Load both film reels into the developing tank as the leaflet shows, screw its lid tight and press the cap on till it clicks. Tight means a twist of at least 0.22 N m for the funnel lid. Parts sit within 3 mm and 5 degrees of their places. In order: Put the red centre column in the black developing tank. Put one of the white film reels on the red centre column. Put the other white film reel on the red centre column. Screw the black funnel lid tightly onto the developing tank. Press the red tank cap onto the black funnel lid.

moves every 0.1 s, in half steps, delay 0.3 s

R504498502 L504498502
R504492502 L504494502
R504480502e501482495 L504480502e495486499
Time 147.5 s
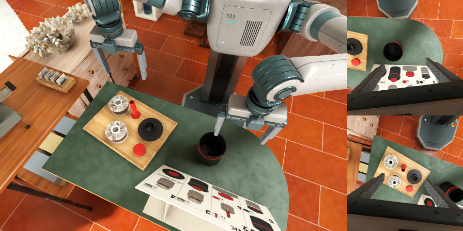C559 R457636374500600500598500479128e420584450 L550643317500600500598500479128e630588344

R503462501e501464495 L503462501e495468499
R503444501e501448495 L501444502e495450499
R502432503e501440495 L502432503e494442501
R502430503e501438495 L502430503e494440501
R502434503e501440495 L504434502e496442500
R503438501e501440495 L503440501e496446500
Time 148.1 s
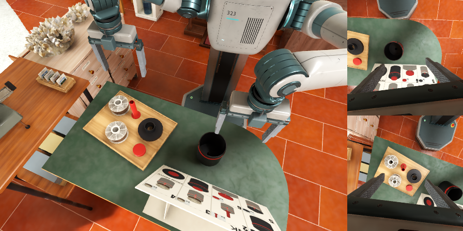C559 R457630374500600500598500479128e420577449 L550637317500600500598500479128e630580344

R503448501e501444495 L503450501e496450498
R503462501e500456496 L503464501e498462497
hold
hold
hold
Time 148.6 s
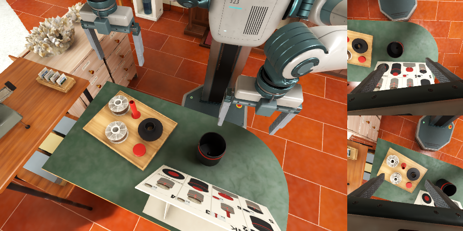C559 R457617374500600500598500479128e420565450 L550624317500600500598500479128e630569344

hold
hold
hold
R504508502500500500460 L512492497
R503524501500500500460 L526488489
R500552500500500500460 L550480474
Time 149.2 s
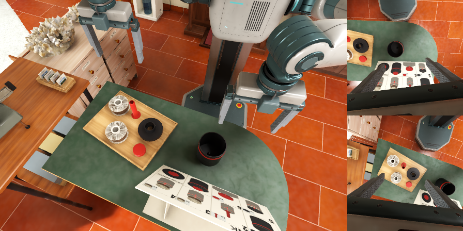C559 R457616374500600500598500479128e420564450 L550623317500600500598500479128e630568344

R500578500498500501472 L571476459
R497602499e485540497 L588470445
R497618499e485544495 L600466438
R497626499500500500500e482558489 L600464438
R497628499e481568488 L593468442
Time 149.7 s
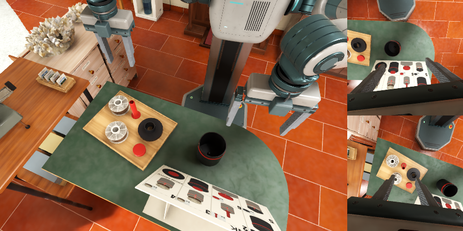C559 R456625374500600500598500479060e418569449 L558620312500600500598500479128e637568344

R497628499e485562486 L575474454
R496628500 L554482469
R496620500 L532488484
R498610501
R498586501e493546488
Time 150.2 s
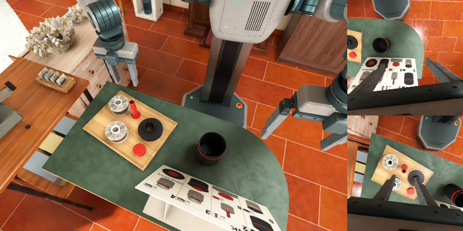C559 R455652373500600501598500479060e414581448 L576614300500600501598500479128e646567345

R500560500e496536489
R501532502e498524492
L504498502
hold
hold
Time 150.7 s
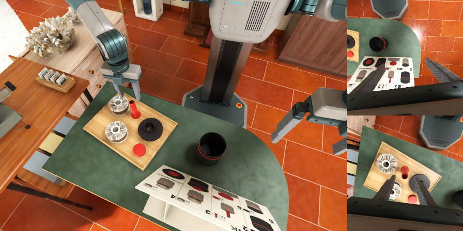C559 R454671373500600500598500479060e413589446 L578613298500600500598500479128e647567345

R503498501
hold
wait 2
R504494502 L505496504
hold
hold
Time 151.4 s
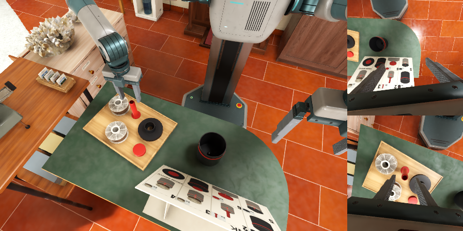C559 R454672373500600500598500479060e413590446 L578613298500600500598500479128e647567345

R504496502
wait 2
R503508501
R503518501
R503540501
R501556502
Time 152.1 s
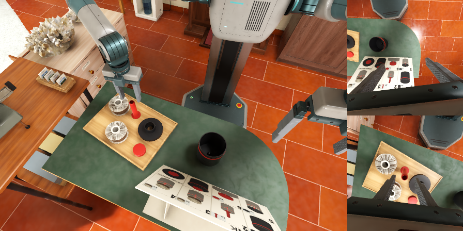C559 R454672373500600500598500479060e413590446 L578613298500600500598500479128e647567345

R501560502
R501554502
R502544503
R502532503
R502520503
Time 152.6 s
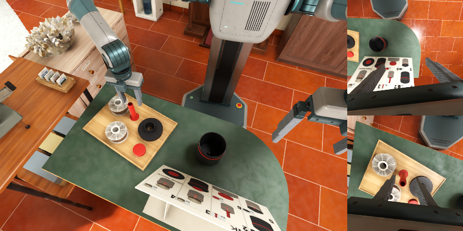C559 R454680373500600500598500479060e413593445 L579613298500600500598500479128e647567345

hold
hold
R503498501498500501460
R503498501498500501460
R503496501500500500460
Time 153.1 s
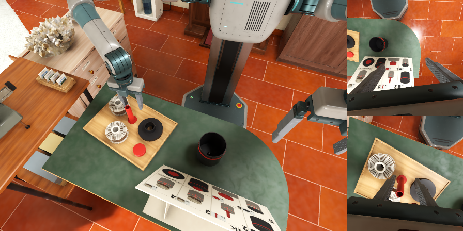C559 R454687373500600500598500479060e413595444 L578613298500600500598500479128e647567345

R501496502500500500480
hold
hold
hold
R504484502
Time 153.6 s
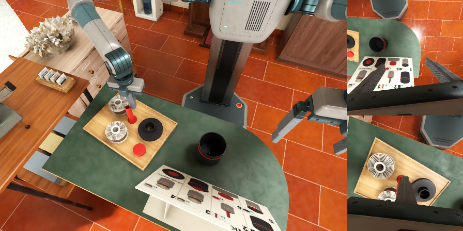C559 R454687373500600500598500479000e413595444 L579613298500600500598500479128e647567345

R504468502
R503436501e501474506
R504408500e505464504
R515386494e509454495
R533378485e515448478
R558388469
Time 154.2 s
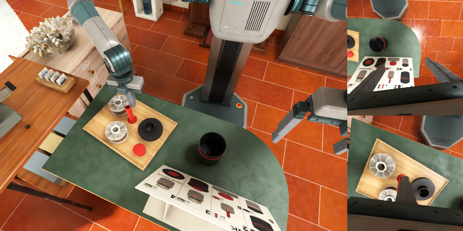C559 R454681373500600499598500479000e413592445 L578613298500600500598500479128e647566345

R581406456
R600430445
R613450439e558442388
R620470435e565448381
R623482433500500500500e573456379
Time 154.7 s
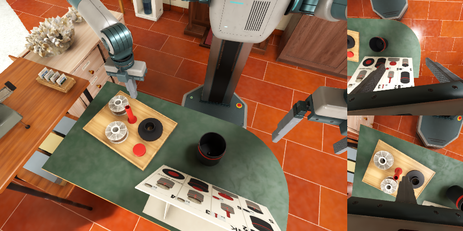C559 R464659367500600499598500479000e417581436 L579613298500600500598500479128e647567345

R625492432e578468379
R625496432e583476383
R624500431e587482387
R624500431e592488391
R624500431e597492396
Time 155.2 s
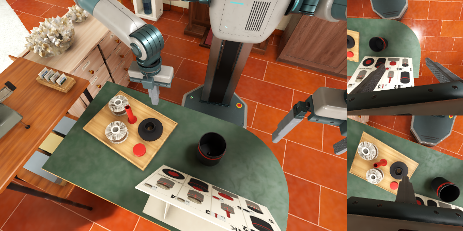C559 R487654354499600500598501479000e432572412 L579613298500600500598500479128e647566345

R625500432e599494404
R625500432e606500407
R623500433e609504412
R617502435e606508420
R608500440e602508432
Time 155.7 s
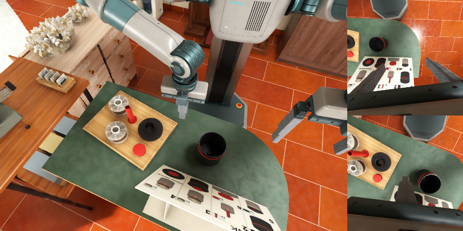C559 R512654339499600500598501479000e452569391 L579613298500600500598500479128e647566345

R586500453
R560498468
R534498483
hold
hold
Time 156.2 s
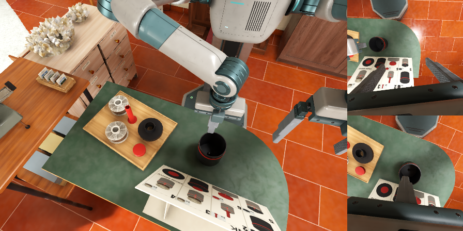C559 R534655327499600501598501479000e471570379 L579613298500600500598500479128e647566345

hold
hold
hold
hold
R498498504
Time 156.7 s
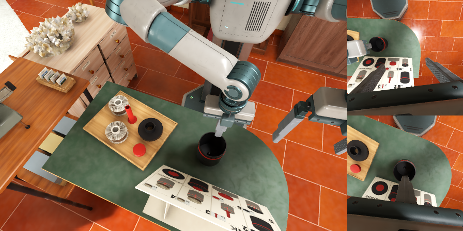C559 R537655325500600500598500479000e472570378 L579613298500600500598500479128e647566345

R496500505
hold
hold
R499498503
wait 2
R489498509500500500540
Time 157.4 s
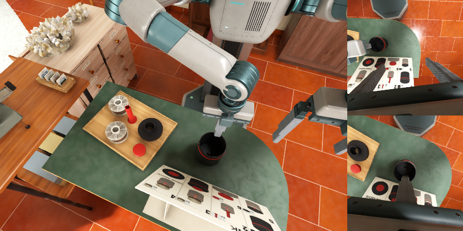C559 R537655325500600500598500479000e472570378 L579613298500600500598500479128e647566345

R471502517500500500540
R442504531500500500540
R412508544500500500540
R390510554500500500540e406508557
R378512561500500500532e397510569
R373512564e397510578
R372512567e398514584
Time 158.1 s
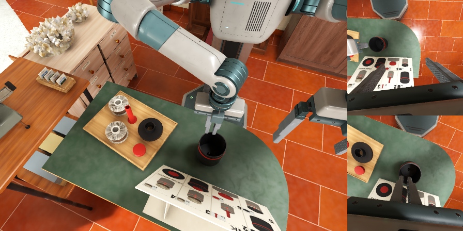C559 R529656329499600500598500479028e464571382 L579613298500600500598500479128e647566345

R371512565e401518589
R371512565e405526592
R370512566e413528594
R371512565e417528601
R372512567e424530604
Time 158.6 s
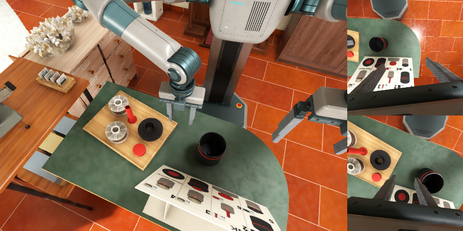C559 R503659341500600499598500479060e443572398 L579613298500600500598500479128e647567345

R372514567e429534605
R371516565e437538603
R373520564e443542605
R383530561e452544597
R395540554e461544585
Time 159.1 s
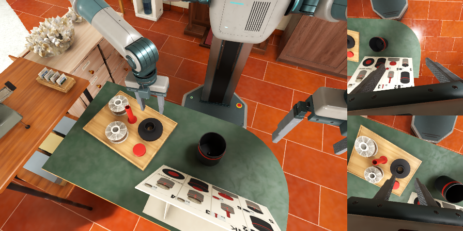C559 R474662355500600499598500479060e422580425 L579613298500600500598500479128e647566345

R425544539
R455540526
R480526514
R494512506
hold
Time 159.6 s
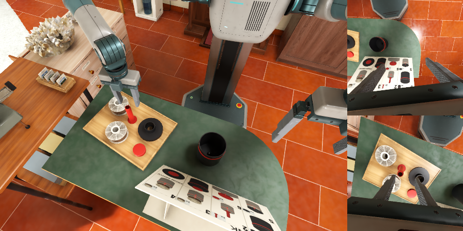C559 R452669366500600500598500479060e414588442 L578613299500600500598500479128e647567345

hold
hold
hold
hold
R505498501
hold
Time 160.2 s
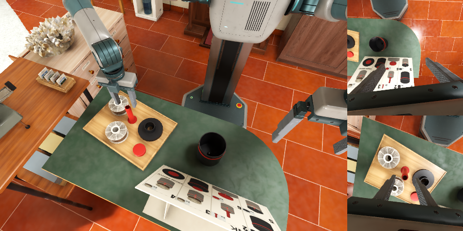C559 R450672367500600500598500479060e414589442 L578613298500600500598500479128e647567345

hold
hold
R503496501
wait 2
R501506502
R501518502
R501540502
R501556502
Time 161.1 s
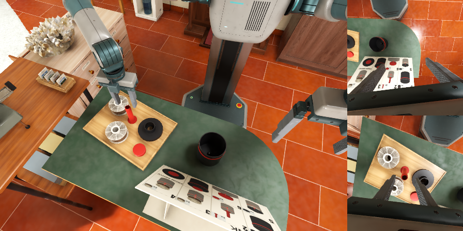C559 R451672366500600500598500479060e414589442 L578613298500600500598500479128e647567345

R501560502
R501554502
R501542502e502510487
R501532502
hold
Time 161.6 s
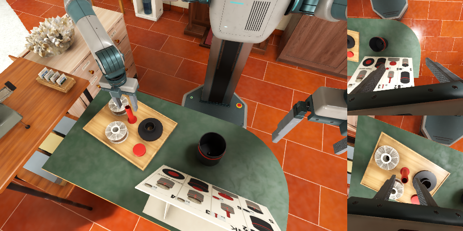C559 R450681366500600500598501479060e414593440 L578613298500600500598500479128e647567345

R504508502
hold
R503498501500500500460
R503498501500500500460
R501498502500500500460
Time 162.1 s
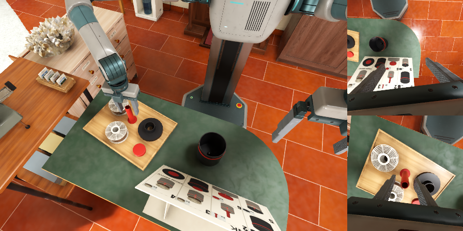C559 R450687366500600500598500479060e414594439 L579613298500600500598500479128e647567345

R501498502500500500473
hold
hold
R504496502
R504484502
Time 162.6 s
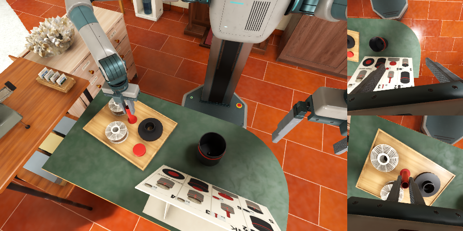C559 R450687366500600500598500479023e414594439 L579613298500600500598500479128e647567345

R504466502
R503436501
R505408501
R516386495e507456500
R532378488e514446485
R559386475
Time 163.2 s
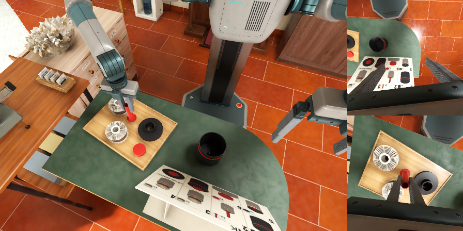C559 R450679366500600500598500479023e414591441 L578613298500600500598500479128e647567345

R585404463
R606428452
R617452446e554452397
R625470444e561454393
R628484442e567460392
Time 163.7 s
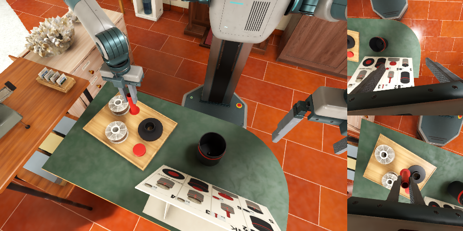C559 R462658361499600500598501479023e419580433 L579613298500600500598500479128e647567345

R630492441e575468390
R630496441e579476392
R630498441e584482394
R630500441e589486398
R630500441e594492399
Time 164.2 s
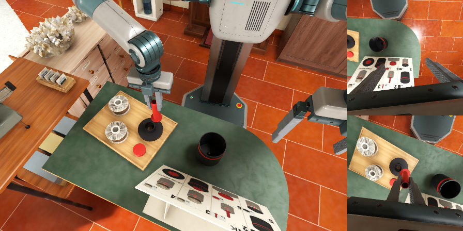C559 R488654348499600501598501479023e433572411 L579613298500600500598500479128e647567345

R630500441e599498404
R630500441e603498411
R629502444e606502416
R623500445e606504423
R613500451e600508433 L502498503
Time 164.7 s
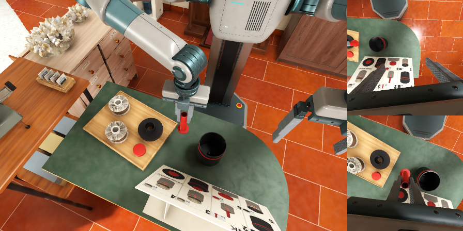C559 R514655336499600501598501479023e452570391 L579613298500600500598500479128e647566345

R590500460e581510449
R563500473
R535498484
R516498495
hold
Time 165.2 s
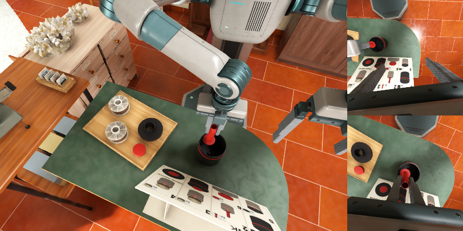C559 R534655326499600501598501479023e468570380 L579613298500600500598500479128e647566345

hold
hold
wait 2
R498498504
hold
R497498502
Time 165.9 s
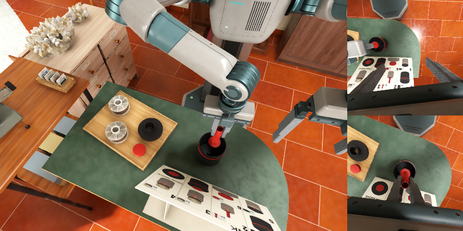C559 R537655325500600500598500479023e472570378 L579613298500600500598500479128e647566345

hold
hold
hold
R499510503
R499526503
R499556503
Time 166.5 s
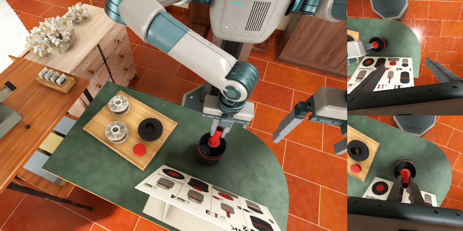C559 R537655325500600500598500479023e472570378 L579613298500600500598500479128e647566345

R501582502
R501602502e504558479
R499612503e506562478
R499600503
R500582504
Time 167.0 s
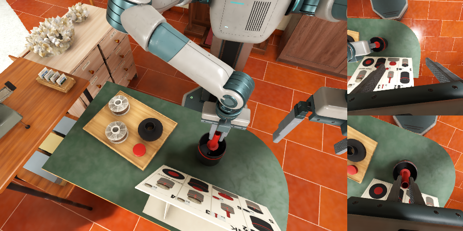C559 R537665325500600500598501479023e472574376 L579613298500600500598500479128e647566345

R500562504
R499548503
R501538502
R501530502
hold
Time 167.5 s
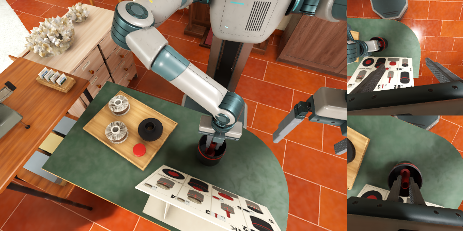C559 R537684325500600500598500479023e473586372 L579613298500600500598500479128e647566345

R499508503
hold
hold
R499500503500500500519
hold
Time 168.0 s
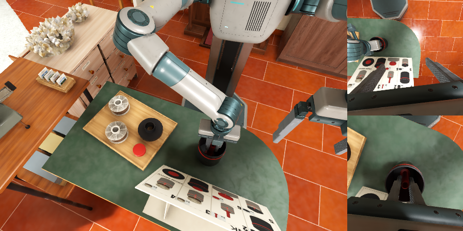C559 R537688325500600500598500479023e473589372 L579613298500600500598500479128e647566345

hold
hold
R501490502
R501478502
R501454502
R499426503
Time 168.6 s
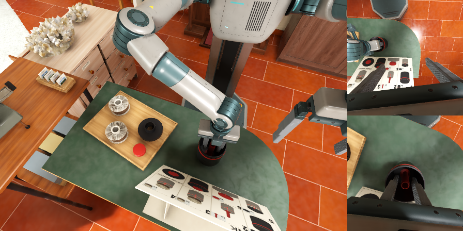C559 R536688325500600500598500479042e473589372 L579613298500600500598500479128e647566345

R490402506500502500500e490442519
R473390509500504500500
R444404516
R412434523500504500500
R385468529500504500500
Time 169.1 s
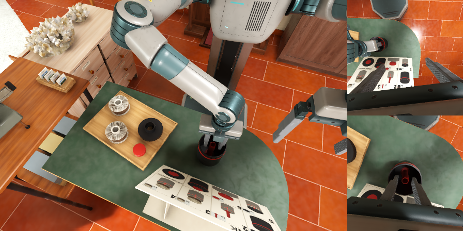C559 R536676325500600500598500479042e471580375 L579613298500600500598500479128e647566345

R371492533
R367508533500504500500e409512562
R367514533e412516564
R368514535e415514570
R368514535501502502500
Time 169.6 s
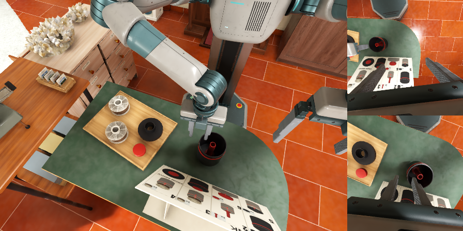C559 R516666329500600499597500476042e453576387 L579613298500600500598500479128e647567345

R368514535501504502523
R367514533
R367516533e435524572
R367516533500504500500e441520573
R368514532
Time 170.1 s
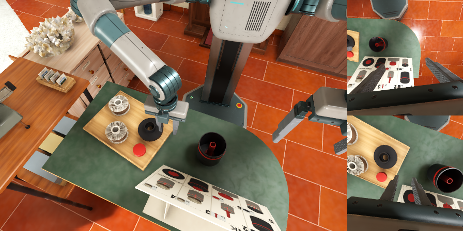C559 R489669336500600499597500474064e436580403 L579613298500600500598500479128e647566345

R368514532
R369518534501502502500
R369524534501504502500
R377534532
R390544529e474532543
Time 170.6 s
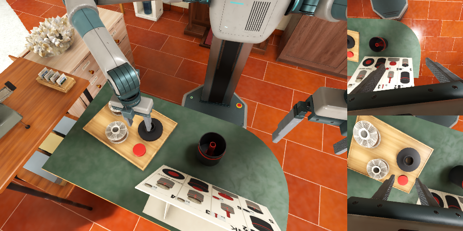C559 R464672341501600499596499473065e426584416 L579613298500600500598500479128e647567345

R415550524499504503500e484524525
R446546515e492524509
R474534508e497518499
R490518503e501508495
Re502506492
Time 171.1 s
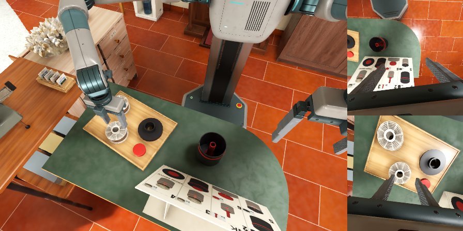C559 R439681348500600500595500470065e418591428 L578613298500600500598500479128e647567345

R501500502500500500500
hold
hold
R503508501
R503520501
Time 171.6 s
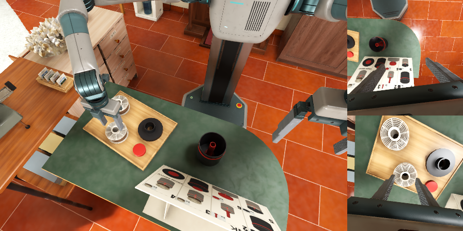C559 R436685348500600500595500470065e418592428 L579613298500600500598500479128e647566345

R503536501
R503544501
R501544502
R501534502
R502520503
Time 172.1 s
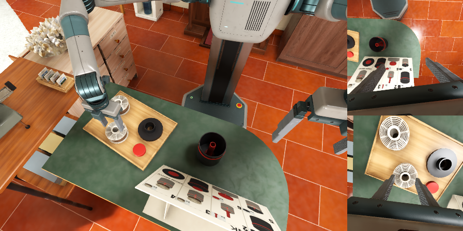C559 R436688348500600500595500470065e418594427 L579613298500600500598500479128e647566345

R503508501
hold
R503498501500500500460
R501498502500500500460
R502498503500500500460
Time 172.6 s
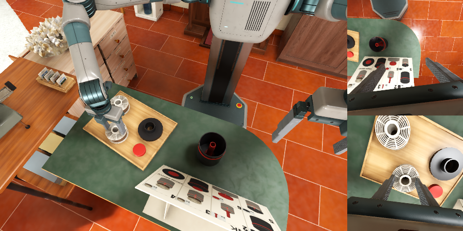C559 R436695348500600500595500470065e418597426 L579613298500600500598500479128e647566345

R502498503500500500490
R502496503500500500490
R503484501500500500490
R503464501e503482498
R503430501e502470503
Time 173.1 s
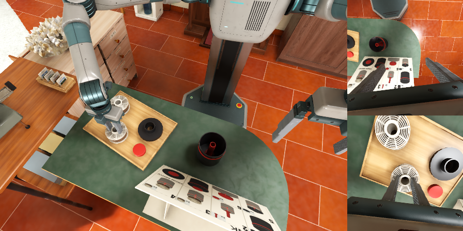C559 R436695348500600500595500470036e418597426 L579613298500600500598500479128e647566345

R505398501e502458508
R522376499e506450503
R544372493e514444492
R577386486
R603408478
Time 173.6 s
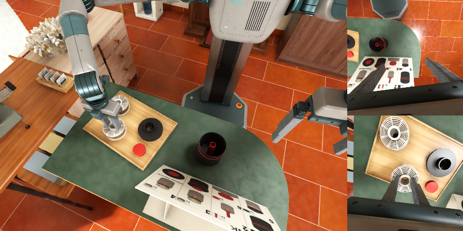C559 R436684348500600500595500470036e418593428 L579613298500600500598500479128e647566345

R626434474
R636456472
R643474471500500500500e554468418
R645488472e559472415
R647494471e566476411
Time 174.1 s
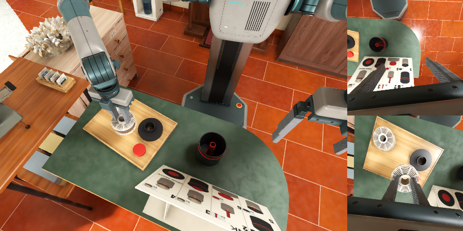C559 R454664344500600500595500470036e422582423 L579613298500600500598500479128e647567345

R649498470e573482407
R649498470e577484409
R646500469e583490408
R646500469e588490412
R646500469e593494414
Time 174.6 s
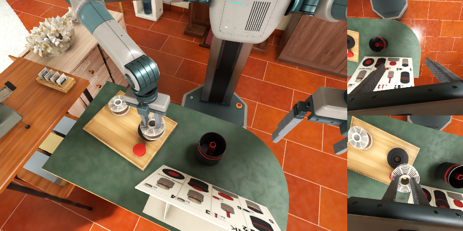C559 R486662336499600500595501469036e437575403 L579613298500600500598500479128e647566345

R647500471e600494417
R647500471
R641500472
R630500473
R604500479
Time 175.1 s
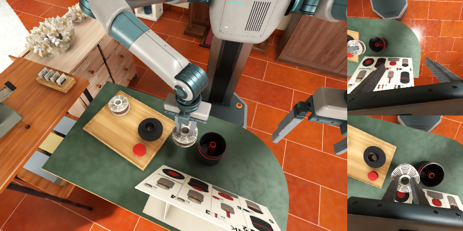C559 R513663330499600500595501469036e452573389 L579613298500600500598500479128e647566345

R575498487
R543498494
hold
hold
R501498502
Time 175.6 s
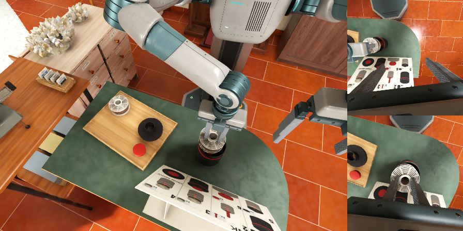C559 R536663325499600500595501469036e471574377 L579613298500600500598500479128e647566345

hold
hold
R499508503
R499518503e506508494
R499528503
R499532503
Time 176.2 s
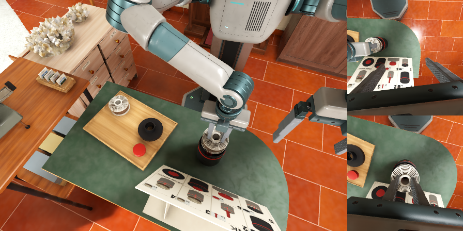C559 R537663325500600500595500470036e472574376 L579613298500600500598500479128e647566345

R501538502
R499544503
R499560503
R499576503
R501588502
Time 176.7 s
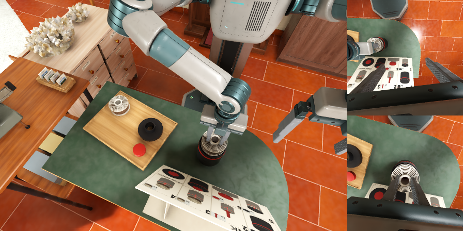C559 R537671325500600500595500470036e473577375 L579613298500600500598500479128e647566345

R501590502
R501580502e512550484
R500566504e511542487
R499548503e508530491
R499534503
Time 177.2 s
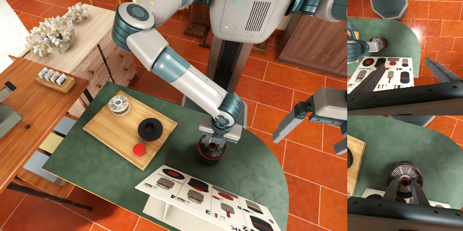C559 R537688325500600500595500469036e473588372 L579613298500600500598500479128e647566345

R499520503
hold
hold
hold
R499500503500500500511
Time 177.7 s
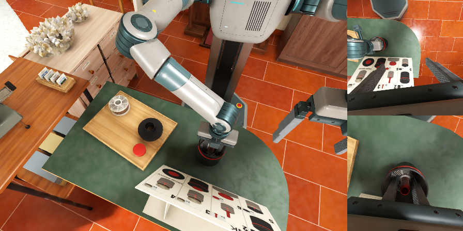C559 R537695325500600500595500470036e474591371 L579613298500600500598500479128e647566345

hold
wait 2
R501490502
R501478502
R500448500
R499416503
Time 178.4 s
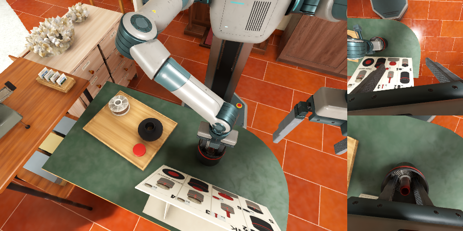C559 R537695325500600500595500470047e474591371 L579613298500600500598500479128e647566345

R498386504
R494368506e491430521
R475376517e475428533
R440402537
R407438556
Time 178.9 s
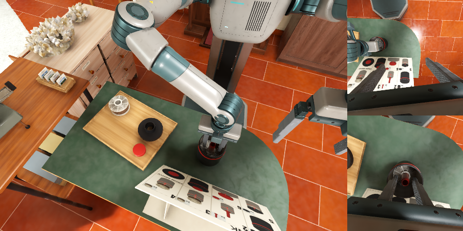C559 R536681325500600499595500469047e473585373 L579613298500600500598500479128e647566345

R385472569
R375494575
R373506576e393506583
R373512576e398510587
R373514576e402516591
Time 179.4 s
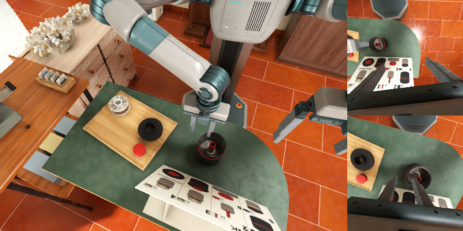C559 R519666335500600499595500470047e455574387 L579613298500600500598500479128e647566345

R375514575501500502518e405520596
R373514576e409524603
R373514576e418526605
R374514577e422530612
R376514576e428532615
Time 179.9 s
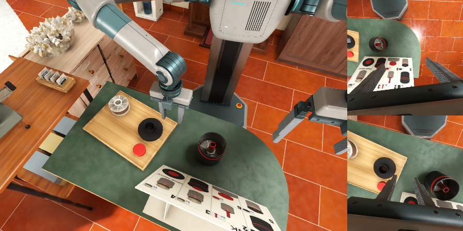C559 R493669350500600499595500470065e434576407 L579613298500600500598500479128e647566345

R376514576
R376514574
R376514574
R376516574e454562621
R376520574
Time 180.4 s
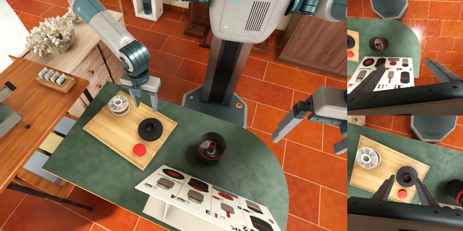C559 R466672365500600499595500470065e418583432 L579613298500600500598500479128e647567345

R380530572
R390544566
R414550554
R445548536
R472538519
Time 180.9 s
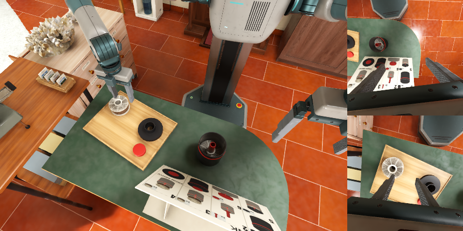C559 R441677379500600499595500470065e410596458 L579613298500600500598500479128e647567345

hold
R498508504
hold
hold
hold
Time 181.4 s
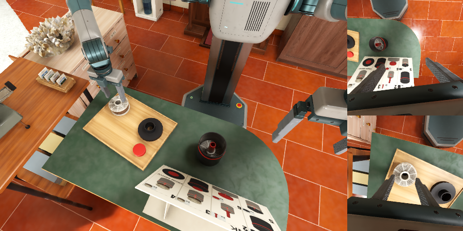C559 R434685383500600500595500470065e410600463 L579613298500600500598500479128e647567345

hold
hold
R504496500
R506496499
hold
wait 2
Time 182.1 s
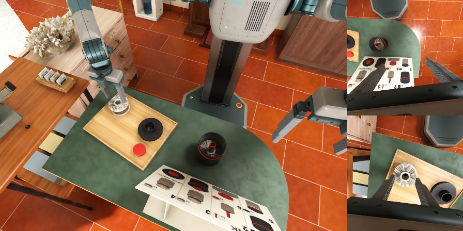C559 R434685383499600500595500469065e410600463 L579613298500600500598500479128e647567345

hold
R502508503
R501520502
R501536502
R501544502
R501544502
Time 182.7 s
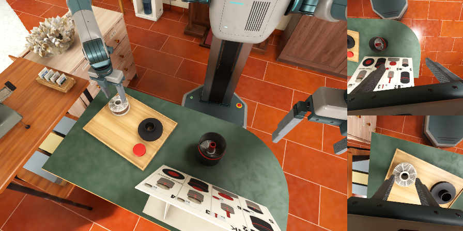C559 R434685383499600500595500470065e410600463 L579613298500600500598500479128e647567345

R501534502
R501520502
hold
R504502502
R504500502500500500460
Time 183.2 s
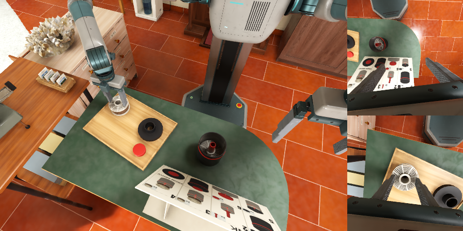C559 R434694383499600500595501470065e410602461 L579613298500600500598500479128e647567345

R504498502500500500460
R503498501500500500460
R501498502500500500490
R501496502500500500490
R501484502500498500490
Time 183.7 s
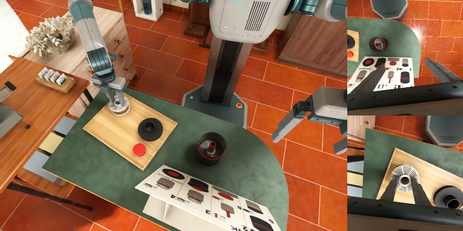C559 R434695383500600500595500470037e410602461 L579613298500600500598500479128e647567345

R503468501500496500500
R503436501500490500500
R504406500500484500500
R516384495500478500500
R531376486500472500500
R557388471500470500500
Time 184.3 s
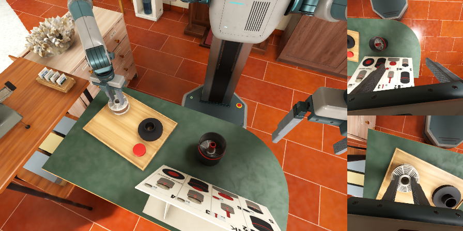C559 R434689383500600500596500473037e410601463 L579613298500600500598500479128e647567345

R580404458501470502500
R601430446501472502500
R613450439502474499500e526444388
R620470435502476499500e532448380
R623482433500478500500e539452376
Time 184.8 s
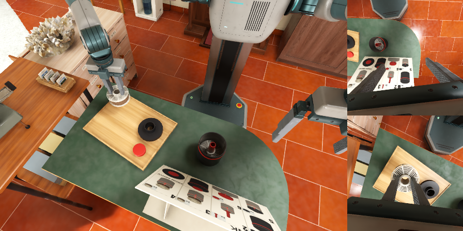C559 R443667378500600499600500492037e411594455 L579613298500600500598500479128e647567345

R624490435499478498500e547464374
R626496434499478498500e553468375
R626498434499478498500e560472375
R625498432499478498500e567476376
R625498432499478498500e573480379
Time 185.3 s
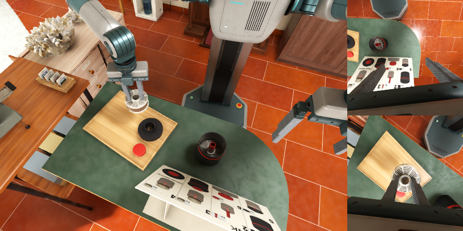C559 R464662365499600500600501507037e417586435 L579613298500600500598500479128e647566345

R625500432497478499500e580486382
R626500434497478499500e586490386
R625500432497478499500e591494390
R625498432499478498500e596498394
R625498432500478500500e600498401
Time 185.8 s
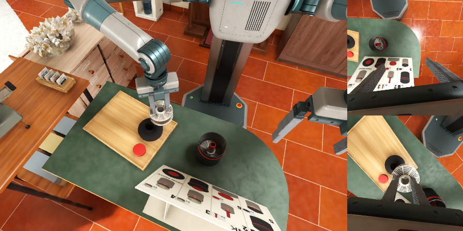C559 R489662351500600501597500522037e430580410 L579613298500600500598500479128e647566345

R626500434500478500500e605504405
R623500433497478499500e609504412
R618500436497478499500
R608500442497480499500
R587498454497484499500
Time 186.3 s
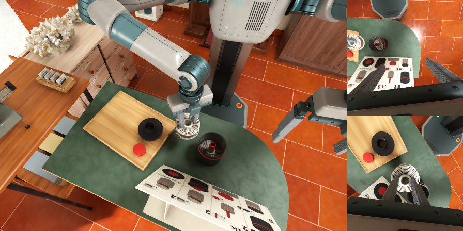C559 R515663337500600501593500537037e450579389 L579613298500600500598500479128e647567345

R561498469
R535498484499494498500
R515498494
hold
hold
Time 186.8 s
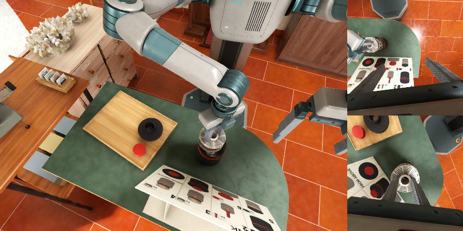C559 R536663325500600500587500549037e469580376 L579613298500600500598500479128e647566345

hold
hold
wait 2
R498498504
hold
R498498504
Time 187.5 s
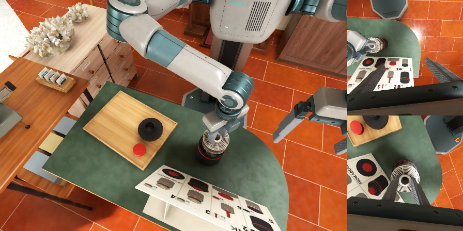C559 R537663325500600500587500550037e470581375 L579613298500600500598500479128e647566345

hold
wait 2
R499508503
R498520504
R498530504
R499538503
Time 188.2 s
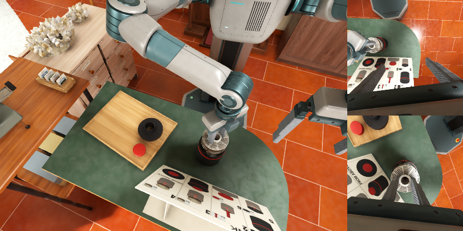C559 R537663325500600500587500550037e469581376 L579613298500600500598500479128e647566345

R501548502
R501558502
R499564503e507534489
R499564503498500501500
R499554503
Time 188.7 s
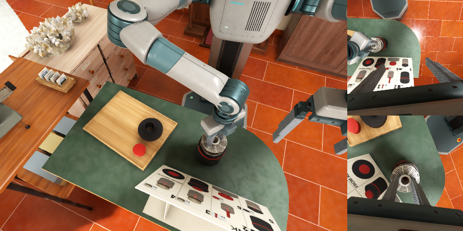C559 R536672325500600500587500550037e469586374 L579613298500600500598500479128e647566345

R499540503
hold
R501510502
R501502502
hold
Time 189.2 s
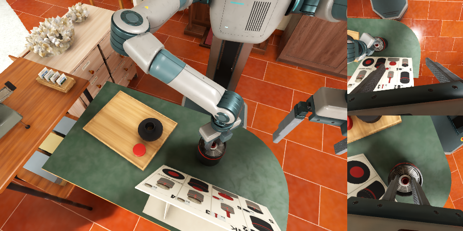C559 R536683325500600500587500550037e470591373 L579613298500600500598500479128e647566345

hold
R499500503500500500510
hold
hold
hold
R501492502
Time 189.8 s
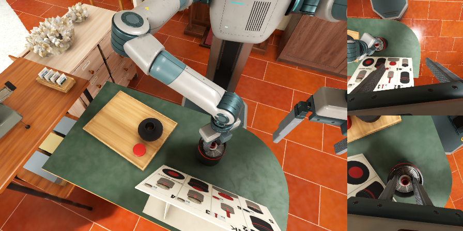C559 R536683325500600500587500550047e470591373 L579613298500600500598500479128e647566345

R501480502500502500500
R501454502500504500500
R499426503500508500500
R481412511500514500500
R448418526500518500500
R415442540500520500500e428464551
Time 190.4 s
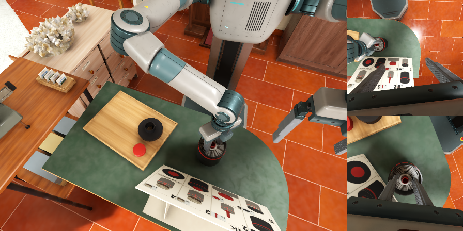C559 R536677325500600500588500548047e470588374 L579613298500600500598500479128e647566345

R393472550500518500500e412482560
R381498555500516500500e405498567
R378512557502514499500e403508572
R376520558503514501500
R379522558501516502500
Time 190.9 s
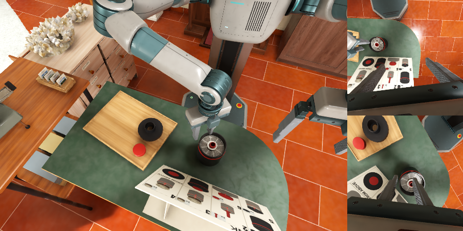C559 R520667332500600499593500537047e455581384 L579613298500600500598500479128e647566345

R379522558501516502528
R379524558500514500500
R380532556500514500500e426526584
R383542554500514500500
R396556548501516502500
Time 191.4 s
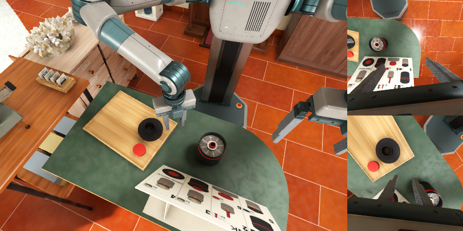C559 R495672343500600499596500527074e436585401 L579613298500600500598500479128e647567345

R414570543501518502500
R439572531501516502500
R464560518500512500500
R484540509500508500500
R496522505
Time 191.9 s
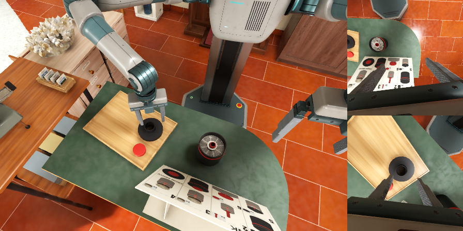C559 R476682352500600500599500517075e425591415 L579613298500600500598500479128e647566345

hold
hold
R501498502
hold
hold
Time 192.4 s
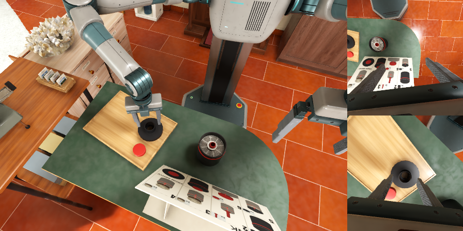C559 R473689353500600500599500512075e423595417 L579613298500600500598500479128e647566345

hold
R503496501
R504496500
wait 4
R502510503
R501524502
R501542502e507516484
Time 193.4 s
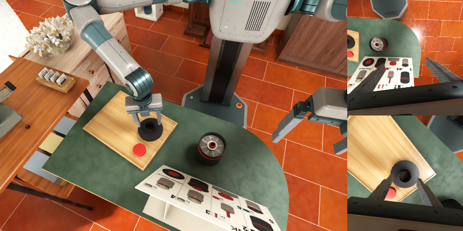C559 R473689353500600500599500512075e423595417 L579613298500600500598500479128e647566345

R501552502
R503550501
R501540502
R503522501
R502510503
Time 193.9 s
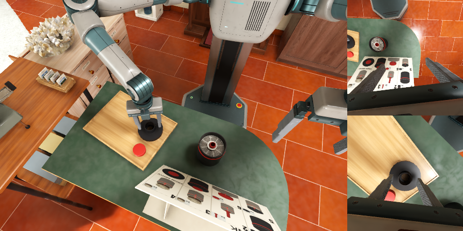C559 R473697353500600500599500512075e424599415 L579613298500600500598500479128e647566345

hold
R501498502500500500460
R503498501500500500460
R503498501500500500460
R503498501500500500460
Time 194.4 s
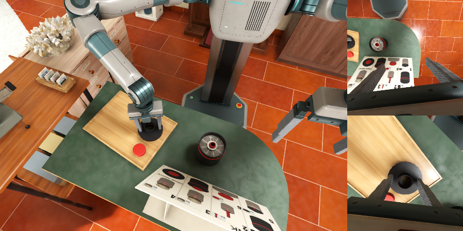C559 R473700353500600500599500512073e424600415 L579613298500600500598500479128e647566345

R501496502500500500490 L502500503
R501486502500498500490 L500510504506494503500
R503470501500494500490 L497524506513488506500
R505440501498488501500 L494538510522480510500
R509412499501482502500 L491550512528476512500
R522390494501476502500e510446494 L490556515533472513500
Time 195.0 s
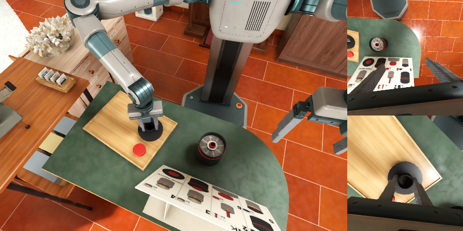C559 R473700353500600500599500513045e424600415 L579614299500600501598500480128e647567345

R536380486501472502500e520440482 L488558516535470512500
R559386478500468500500e531440466 L487558514535470512500
R577398469500466500500 L487558514536470514500
R595420461500466500500 L486558512534470515500
R610438455500468500500 L488558511534470515500
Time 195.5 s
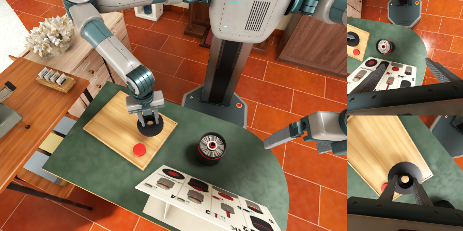C559 R476681351500600500596500527045e425589415 L576625301489597521599511500128e646578341

R620460452500470500500 L488556511533470513500
R625476449500472500500e587482403 L486556512535470512500
R627488448500472500500e593488405 L484558512535470512500
R627496448500474500500e598492409 L482560513536470514500
R627500448499474498500 L482564513534470515500
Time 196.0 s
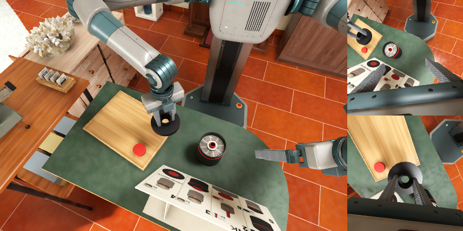C559 R494667343500600500588500547045e435583403 L573636303475589539596517522128e648588339

R625500449497476499500 L482564513534470515500
R620500452497476499500e567512448 L482562513534470515500e506572499
R611500457500478500500e596512435 L479560512533470513500
R587500466500484500500e582506450 L477558513533470513500
R562500476500488500500e562506464 L477556513535470512500
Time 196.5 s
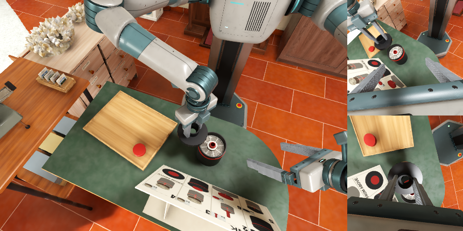C559 R522667331500600500577500564045e458582382 L569650305456573553586517548128e651606337

R534498487 L476554511536470514500
L475550512536470514500
R503498501 L475548512534470515500
L473548513533472513500
L472556516524478509500
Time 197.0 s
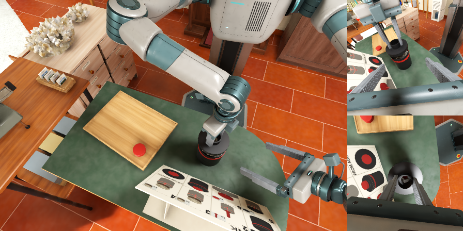C559 R536667325500600500570500571045e469582375 L565661306440556557574511567128e654617338

L470568520516486507500
L460578527
L455584535503496501500
L459572533
L468552525
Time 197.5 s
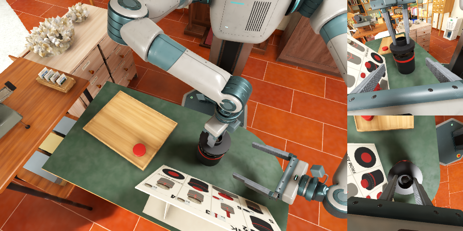C559 R537667325500600500570500571045e470583375 L559674309426538555560501580128e656634342

L481528515
hold
L499504505500500500500
hold
hold
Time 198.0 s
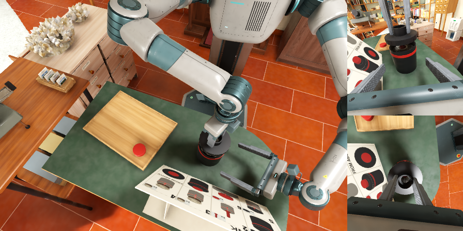C559 R537667325500600500570500571045e470583375 L552686314425538555559500581128e653640343

L499496503
hold
hold
R498498504 L498496504
hold
L498496504
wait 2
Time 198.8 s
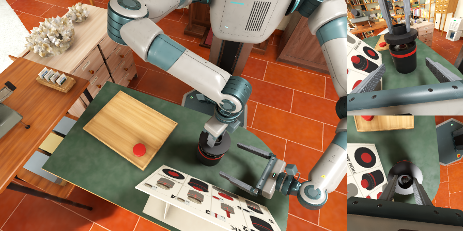C559 R537667325500600500570500571045e470583375 L552686314425538555559500581128e653640343

R498506501502500496500 L487502510
R495512499506500494500 L473510520e483504498
R494520497510500490500 L449524539
R491524496512500489500 L429534553
R495524499508500491500 L421536559
R498522501 L427532554
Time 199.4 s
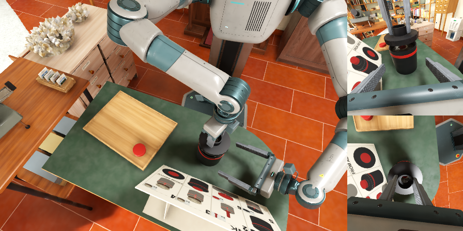C559 R536668325502600502570497571045e469585375 L550687316425538555559500581128e652641343

R504514507 L444526544
R509508511 L459518533
R509508511496500505500 L475510521
R507510508491500508500
R502512503490500510500
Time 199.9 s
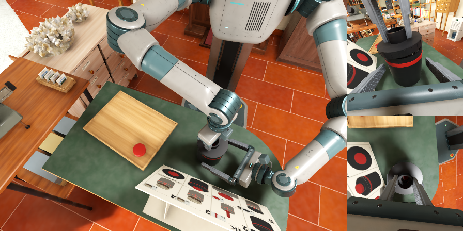C559 R535673324507600507570490571045e467589374 L536694325426538555559500580128e647645344

R499512503490500510500
R498508501
hold
hold
L499500503500500500460
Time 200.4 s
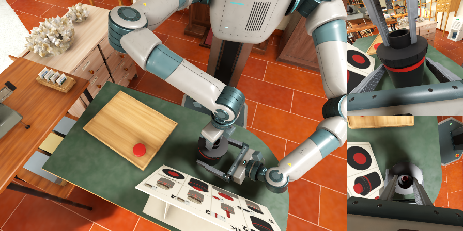C559 R536675325501600501570499571045e469588374 L533695327425538555559500581128e646647344

hold
L501498502
hold
hold
hold
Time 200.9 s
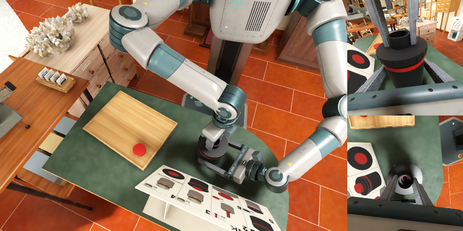C559 R536675325500600500570499571045e469588374 L533695327425538555559500581102e646647344

hold
hold
L503498501
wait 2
R499502503498516501500
R499502503498536501500 L502500499500498500500
R499502503498574501500e508490498 L502500499500496500500
R499502503499606503500 L502498499500494500500
R499502503501630502500 L502500499500492500500
R498502504501638502500e512484497 L500500500500492500500
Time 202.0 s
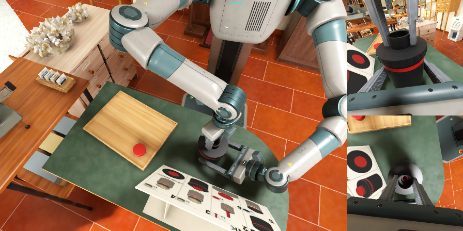C559 R536675325500600500581500558045e469587374 L533695327425538555559500581102e646647344

R498502504501642502500 L500500500500492500500
R498502504501644502500 L500498500500492500500
R498502504501644502500e517480497 L500500500500492500500
R498502504501644502500 L500500500500492500500
R498502504501644502500 L501500502500492500500
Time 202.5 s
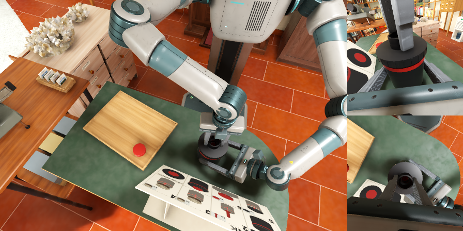C559 R537676325500600500595500468045e471583374 L533695327423538551555500584102e649647345

R498502504503644501500e518478499 L503500501500492500500
R498502504503644501500 L503500501500492500500
R498502504503644501500 L503500501500492500500
R498502504503644501500 L502500499
R498502504502644499500e521478497 L502500499500494500500
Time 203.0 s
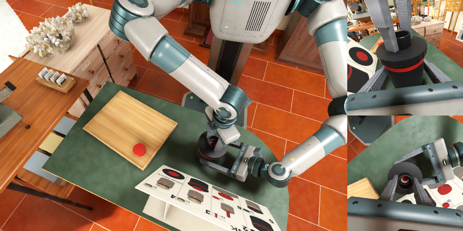C559 R536676325500600500522500402045e474578374 L533695327420537547550500586102e652647346

R498502504502644499500 L502500499500492500500
R499502503502644499500 L502500499500492500500
R499502503502642499500e530470499 L502500499500492500500
R499502503502642499500 L503500498500492500500
R499502503502644499500 L503500498500492500500
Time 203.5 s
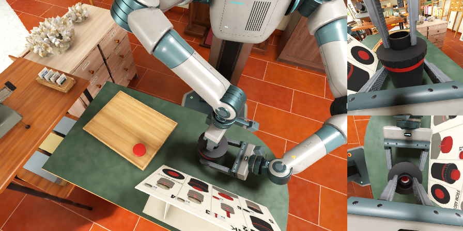C559 R536676325500600500429500430045e477571375 L533695327418537543547500588102e655648346

R499502503502644499500 L503500498500492500500
R499502503500644500500 L502500499500492500500
R499502503500644500500e542466501 L502500499500492500500
R499502503500644500500 L502500499500492500500
R499502503500644500500 L502500499500492500500
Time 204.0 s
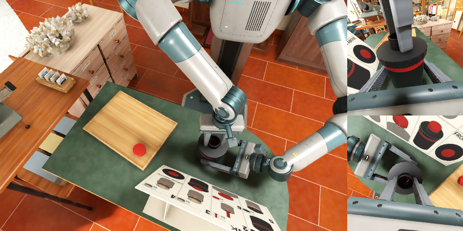C559 R536676325500600500401500513045e483565375 L533695327416537540543500590102e657648347

R499502503500642500500 L502500499500492500500
R498502501500642500500 L502500499500492500500
R497502502500642500500 L502500499500492500500
R497502502500640500500e549480502 L502500499500492500500
R497502502500620500500e532490500 L502500499500492500500e509494499
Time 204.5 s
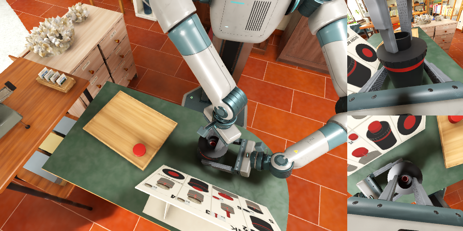C559 R537676325500600500468500595045e494555377 L533695327414537535538500593102e660648348

R497502502500598500500e517500497 Le506494499
R497502502500572500500e507506496
R497502502500552500500e501508495 L502500499499494498500
R497502502501532502500
R498502501500520500500
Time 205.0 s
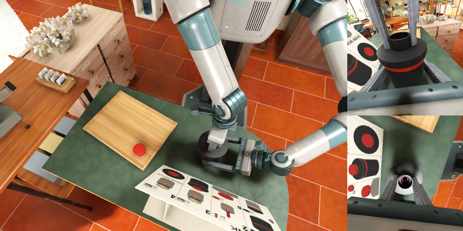C559 R537676325500600500545500589045e500552378 L533695326413537533535500594102e661647348

hold
hold
hold
R500500500498506501524
R500496500
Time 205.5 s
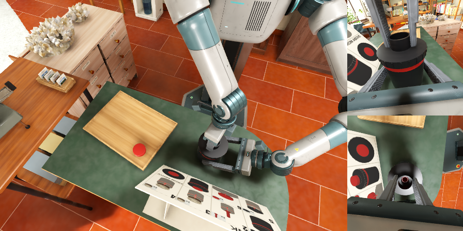C559 R536676325500600500556500583046e500552378 L533695326413537532535500594102e661647348

R500486500498502501500
R498470501500500500500
R496438500500494500500 L500500500500496500500
R486416504500484500500
R455420505498478501500
R417438509500472500500e403494533
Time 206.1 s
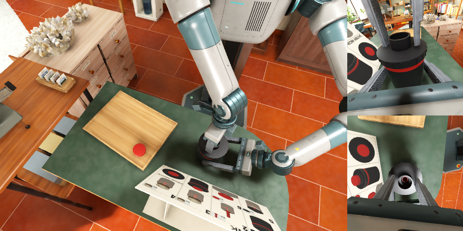C559 R536674325500600500556500583070e499549379 L533695326412537530533500595102e663646348

R388468509500474500500e365528527
R371492508500476500500e340562523
R364510509500478500500e337584525
R363518507500478500500e341598529
R364522509500478500500e350606536
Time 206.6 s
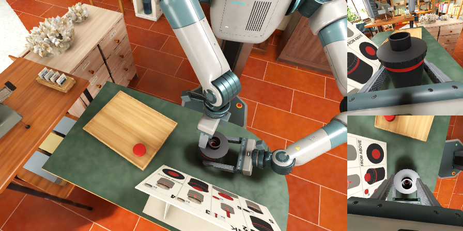C559 R523662326500600499542500591070e479549386 L533695326412538530533500594102e663647348

R363522507500478500510e371600540
R364524509499478503500e389592543
R366526508499478503500e408582544
R369536509499478503500
R376550509500476500500
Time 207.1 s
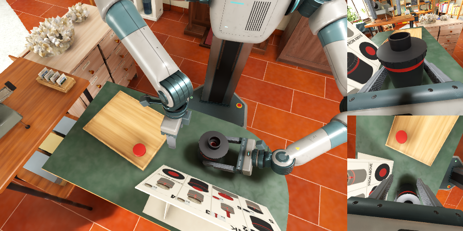C559 R496665327501600500527500596080e449567394 L533695326412538530533500594102e663647348

R391570507500474500500
R407588507500472500500e461578516
R431600505498474501500e468586509
R454602504498476501500
R474584503498482501500
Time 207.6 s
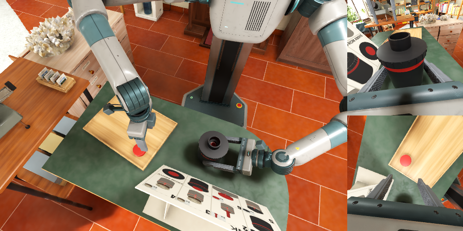C559 R470675328501600500510500600080e436581402 L533695326412538530533500594102e663647348

R489560502499488503500
R498534501
hold
R502504503500498500500
hold
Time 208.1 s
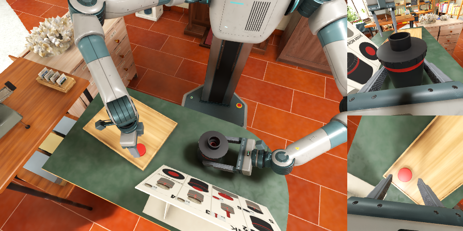C559 R462693329500600500496500600080e433593402 L533695326412537530533500594102e663647348

hold
R501498502
hold
R501504502
R502512499
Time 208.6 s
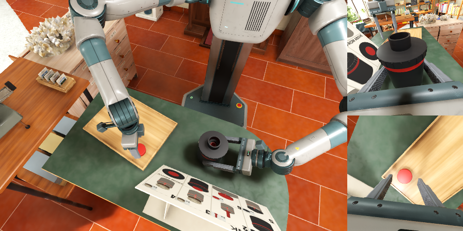C559 R462694329500600500495500600080e433593402 L533695326412537530533500594102e663647348

R502524499
R501534497
R500538500
R500536500
R501526502
L500500504
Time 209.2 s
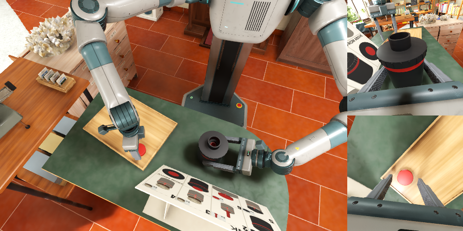C559 R462700328500600500495500600080e434596401 L533695326412537530533500594102e663647348

hold
hold
R501498502500500500460
R501498502500500500460
R501498502500500500460
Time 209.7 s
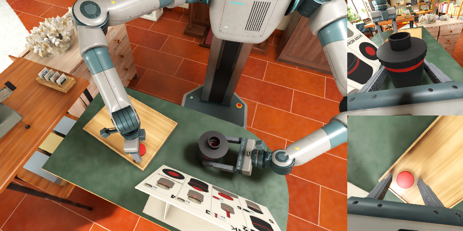C559 R462703328500600500495500600080e434598400 L533695326412537530533500594102e663647348

R501498502500500500490
R501490502498500501490
R501476502498500501490
R501448502
R504416502
R511386503
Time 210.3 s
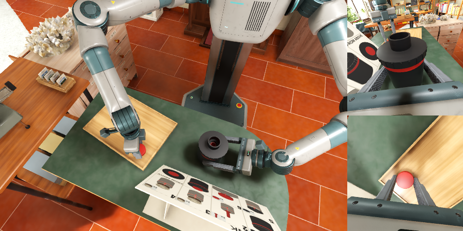C559 R462703328500600500495500600054e434598400 L533695326412537530533500594102e663647348

R523370503e507434508
R544368500502500499500
R569376499
R596394498
R616418498
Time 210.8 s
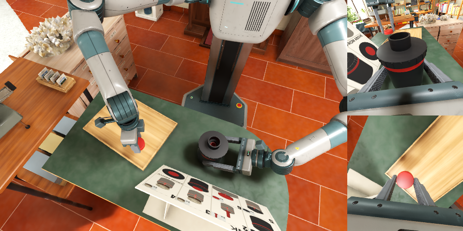C559 R464684328500600499495501600054e433590403 L533695326412537530533500594102e663647348

R632442497
R641464497e570466441
R646480497
R648492496
R648498496
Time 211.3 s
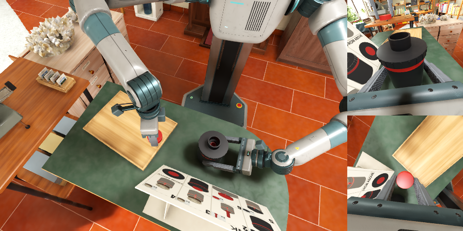C559 R488665327500600500495500600054e443576397 L533695326412537530533500594102e663647348

R649500497
R646502497
R641502497
R621500497
R592500500
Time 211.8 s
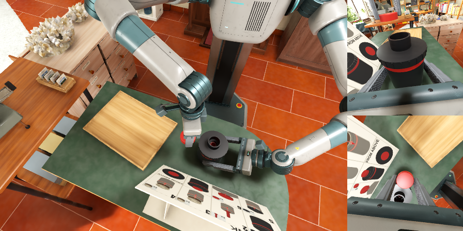C559 R518664326500600500495500600054e460573384 L533695326412537530533500594102e663647348

R558500501
hold
hold
hold
hold
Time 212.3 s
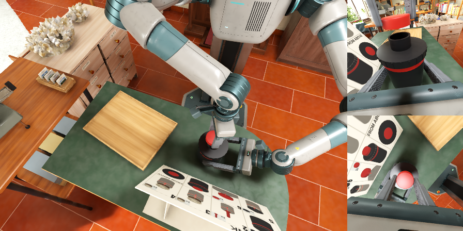C559 R536665325500600500495500600054e472573377 L533695326412537531533500594102e662647348

R503508501
R503518501
R503528501
R502532499
R500530500
R499528503
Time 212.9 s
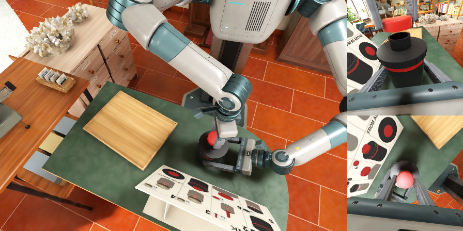C559 R537667325500600500495500600054e473574376 L533695326412537531533500594102e663647348

R499524503
R499522503
R499520503
R499526503e509510492
Re509512492
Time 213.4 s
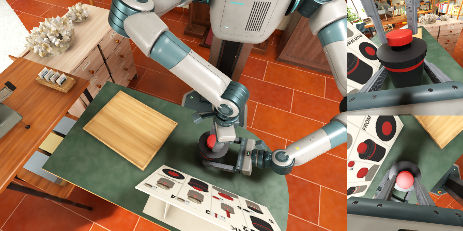C559 R537672324500600500495500600054e473577375 L533695326412537530533500594102e662647348

hold
hold
hold
hold
R499510503
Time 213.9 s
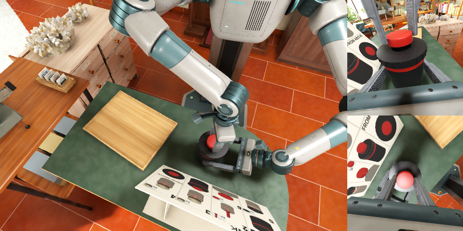C559 R537672325500600499495501600054e474576375 L533695326412537530533500594102e662647348

R499500503
R499494503
R499490503
hold
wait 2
R501494502
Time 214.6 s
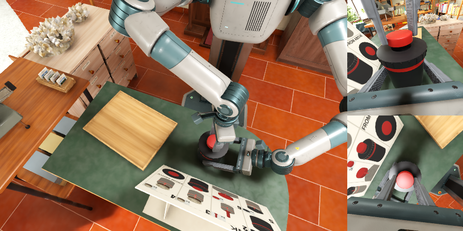C559 R537673325500600500495500600054e474576375 L533695326412537531533500594102e663647348

R501498502500500500526 L499500503500500500526
hold
hold
hold
R499500503 L501496502
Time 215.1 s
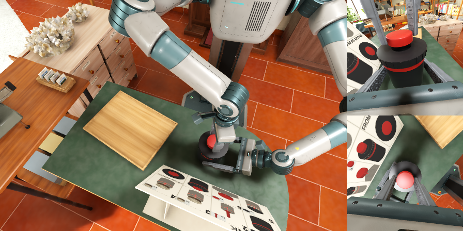C559 R537672324500600500495500600080e474576375 L533695326412537531533500594128e662647348

R499486503 L511492498
R499468503 L525488495
R499434503 L549476485
R500406504 L574466476
R499386503 L595456468
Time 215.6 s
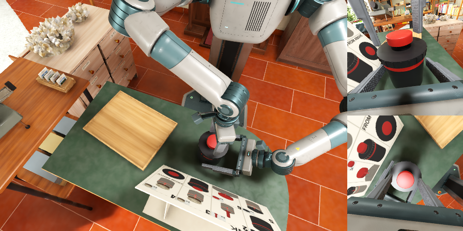C559 R537671324500600500495500600080e474575375 L534695326412537531533500594128e664646348

R500382504 L607452466
R499400503 L607452466
R499428503 L601454467
R499458503 L577464474
L555474482e525480507
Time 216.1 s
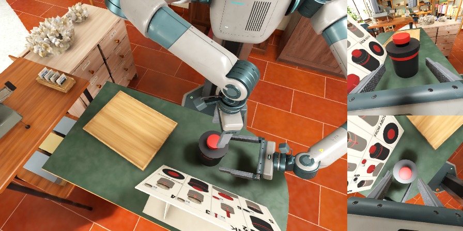C559 R537650324500600499495501600080e473565379 L553687319412537530533500595128e676641351

L530486492
hold
hold
L501496502
hold
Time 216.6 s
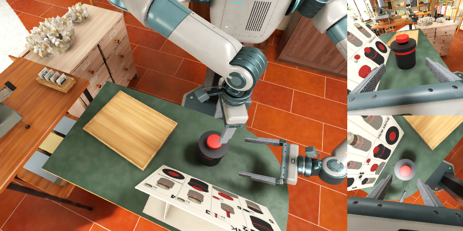C559 R537645324500600500495500600080e474562380 L564682315412537531533500594128e683638353

hold
hold
hold
L496498505
hold
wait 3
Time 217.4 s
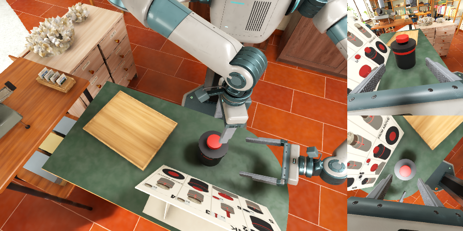C559 R537645324500600500495500600080e474562380 L564682315412537531533500594128e683637353

hold
hold
hold
hold
hold
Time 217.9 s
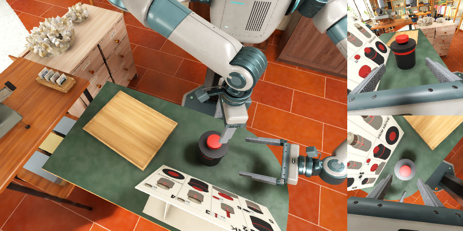C559 R537645324500600500495500600080e474562380 L564682315412537531533500594128e683637353

hold
hold
hold
hold
hold
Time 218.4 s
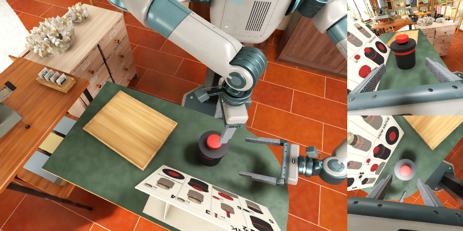C559 R537645324500600500495500600080e474562380 L564682315412537531533500594128e683637353

done
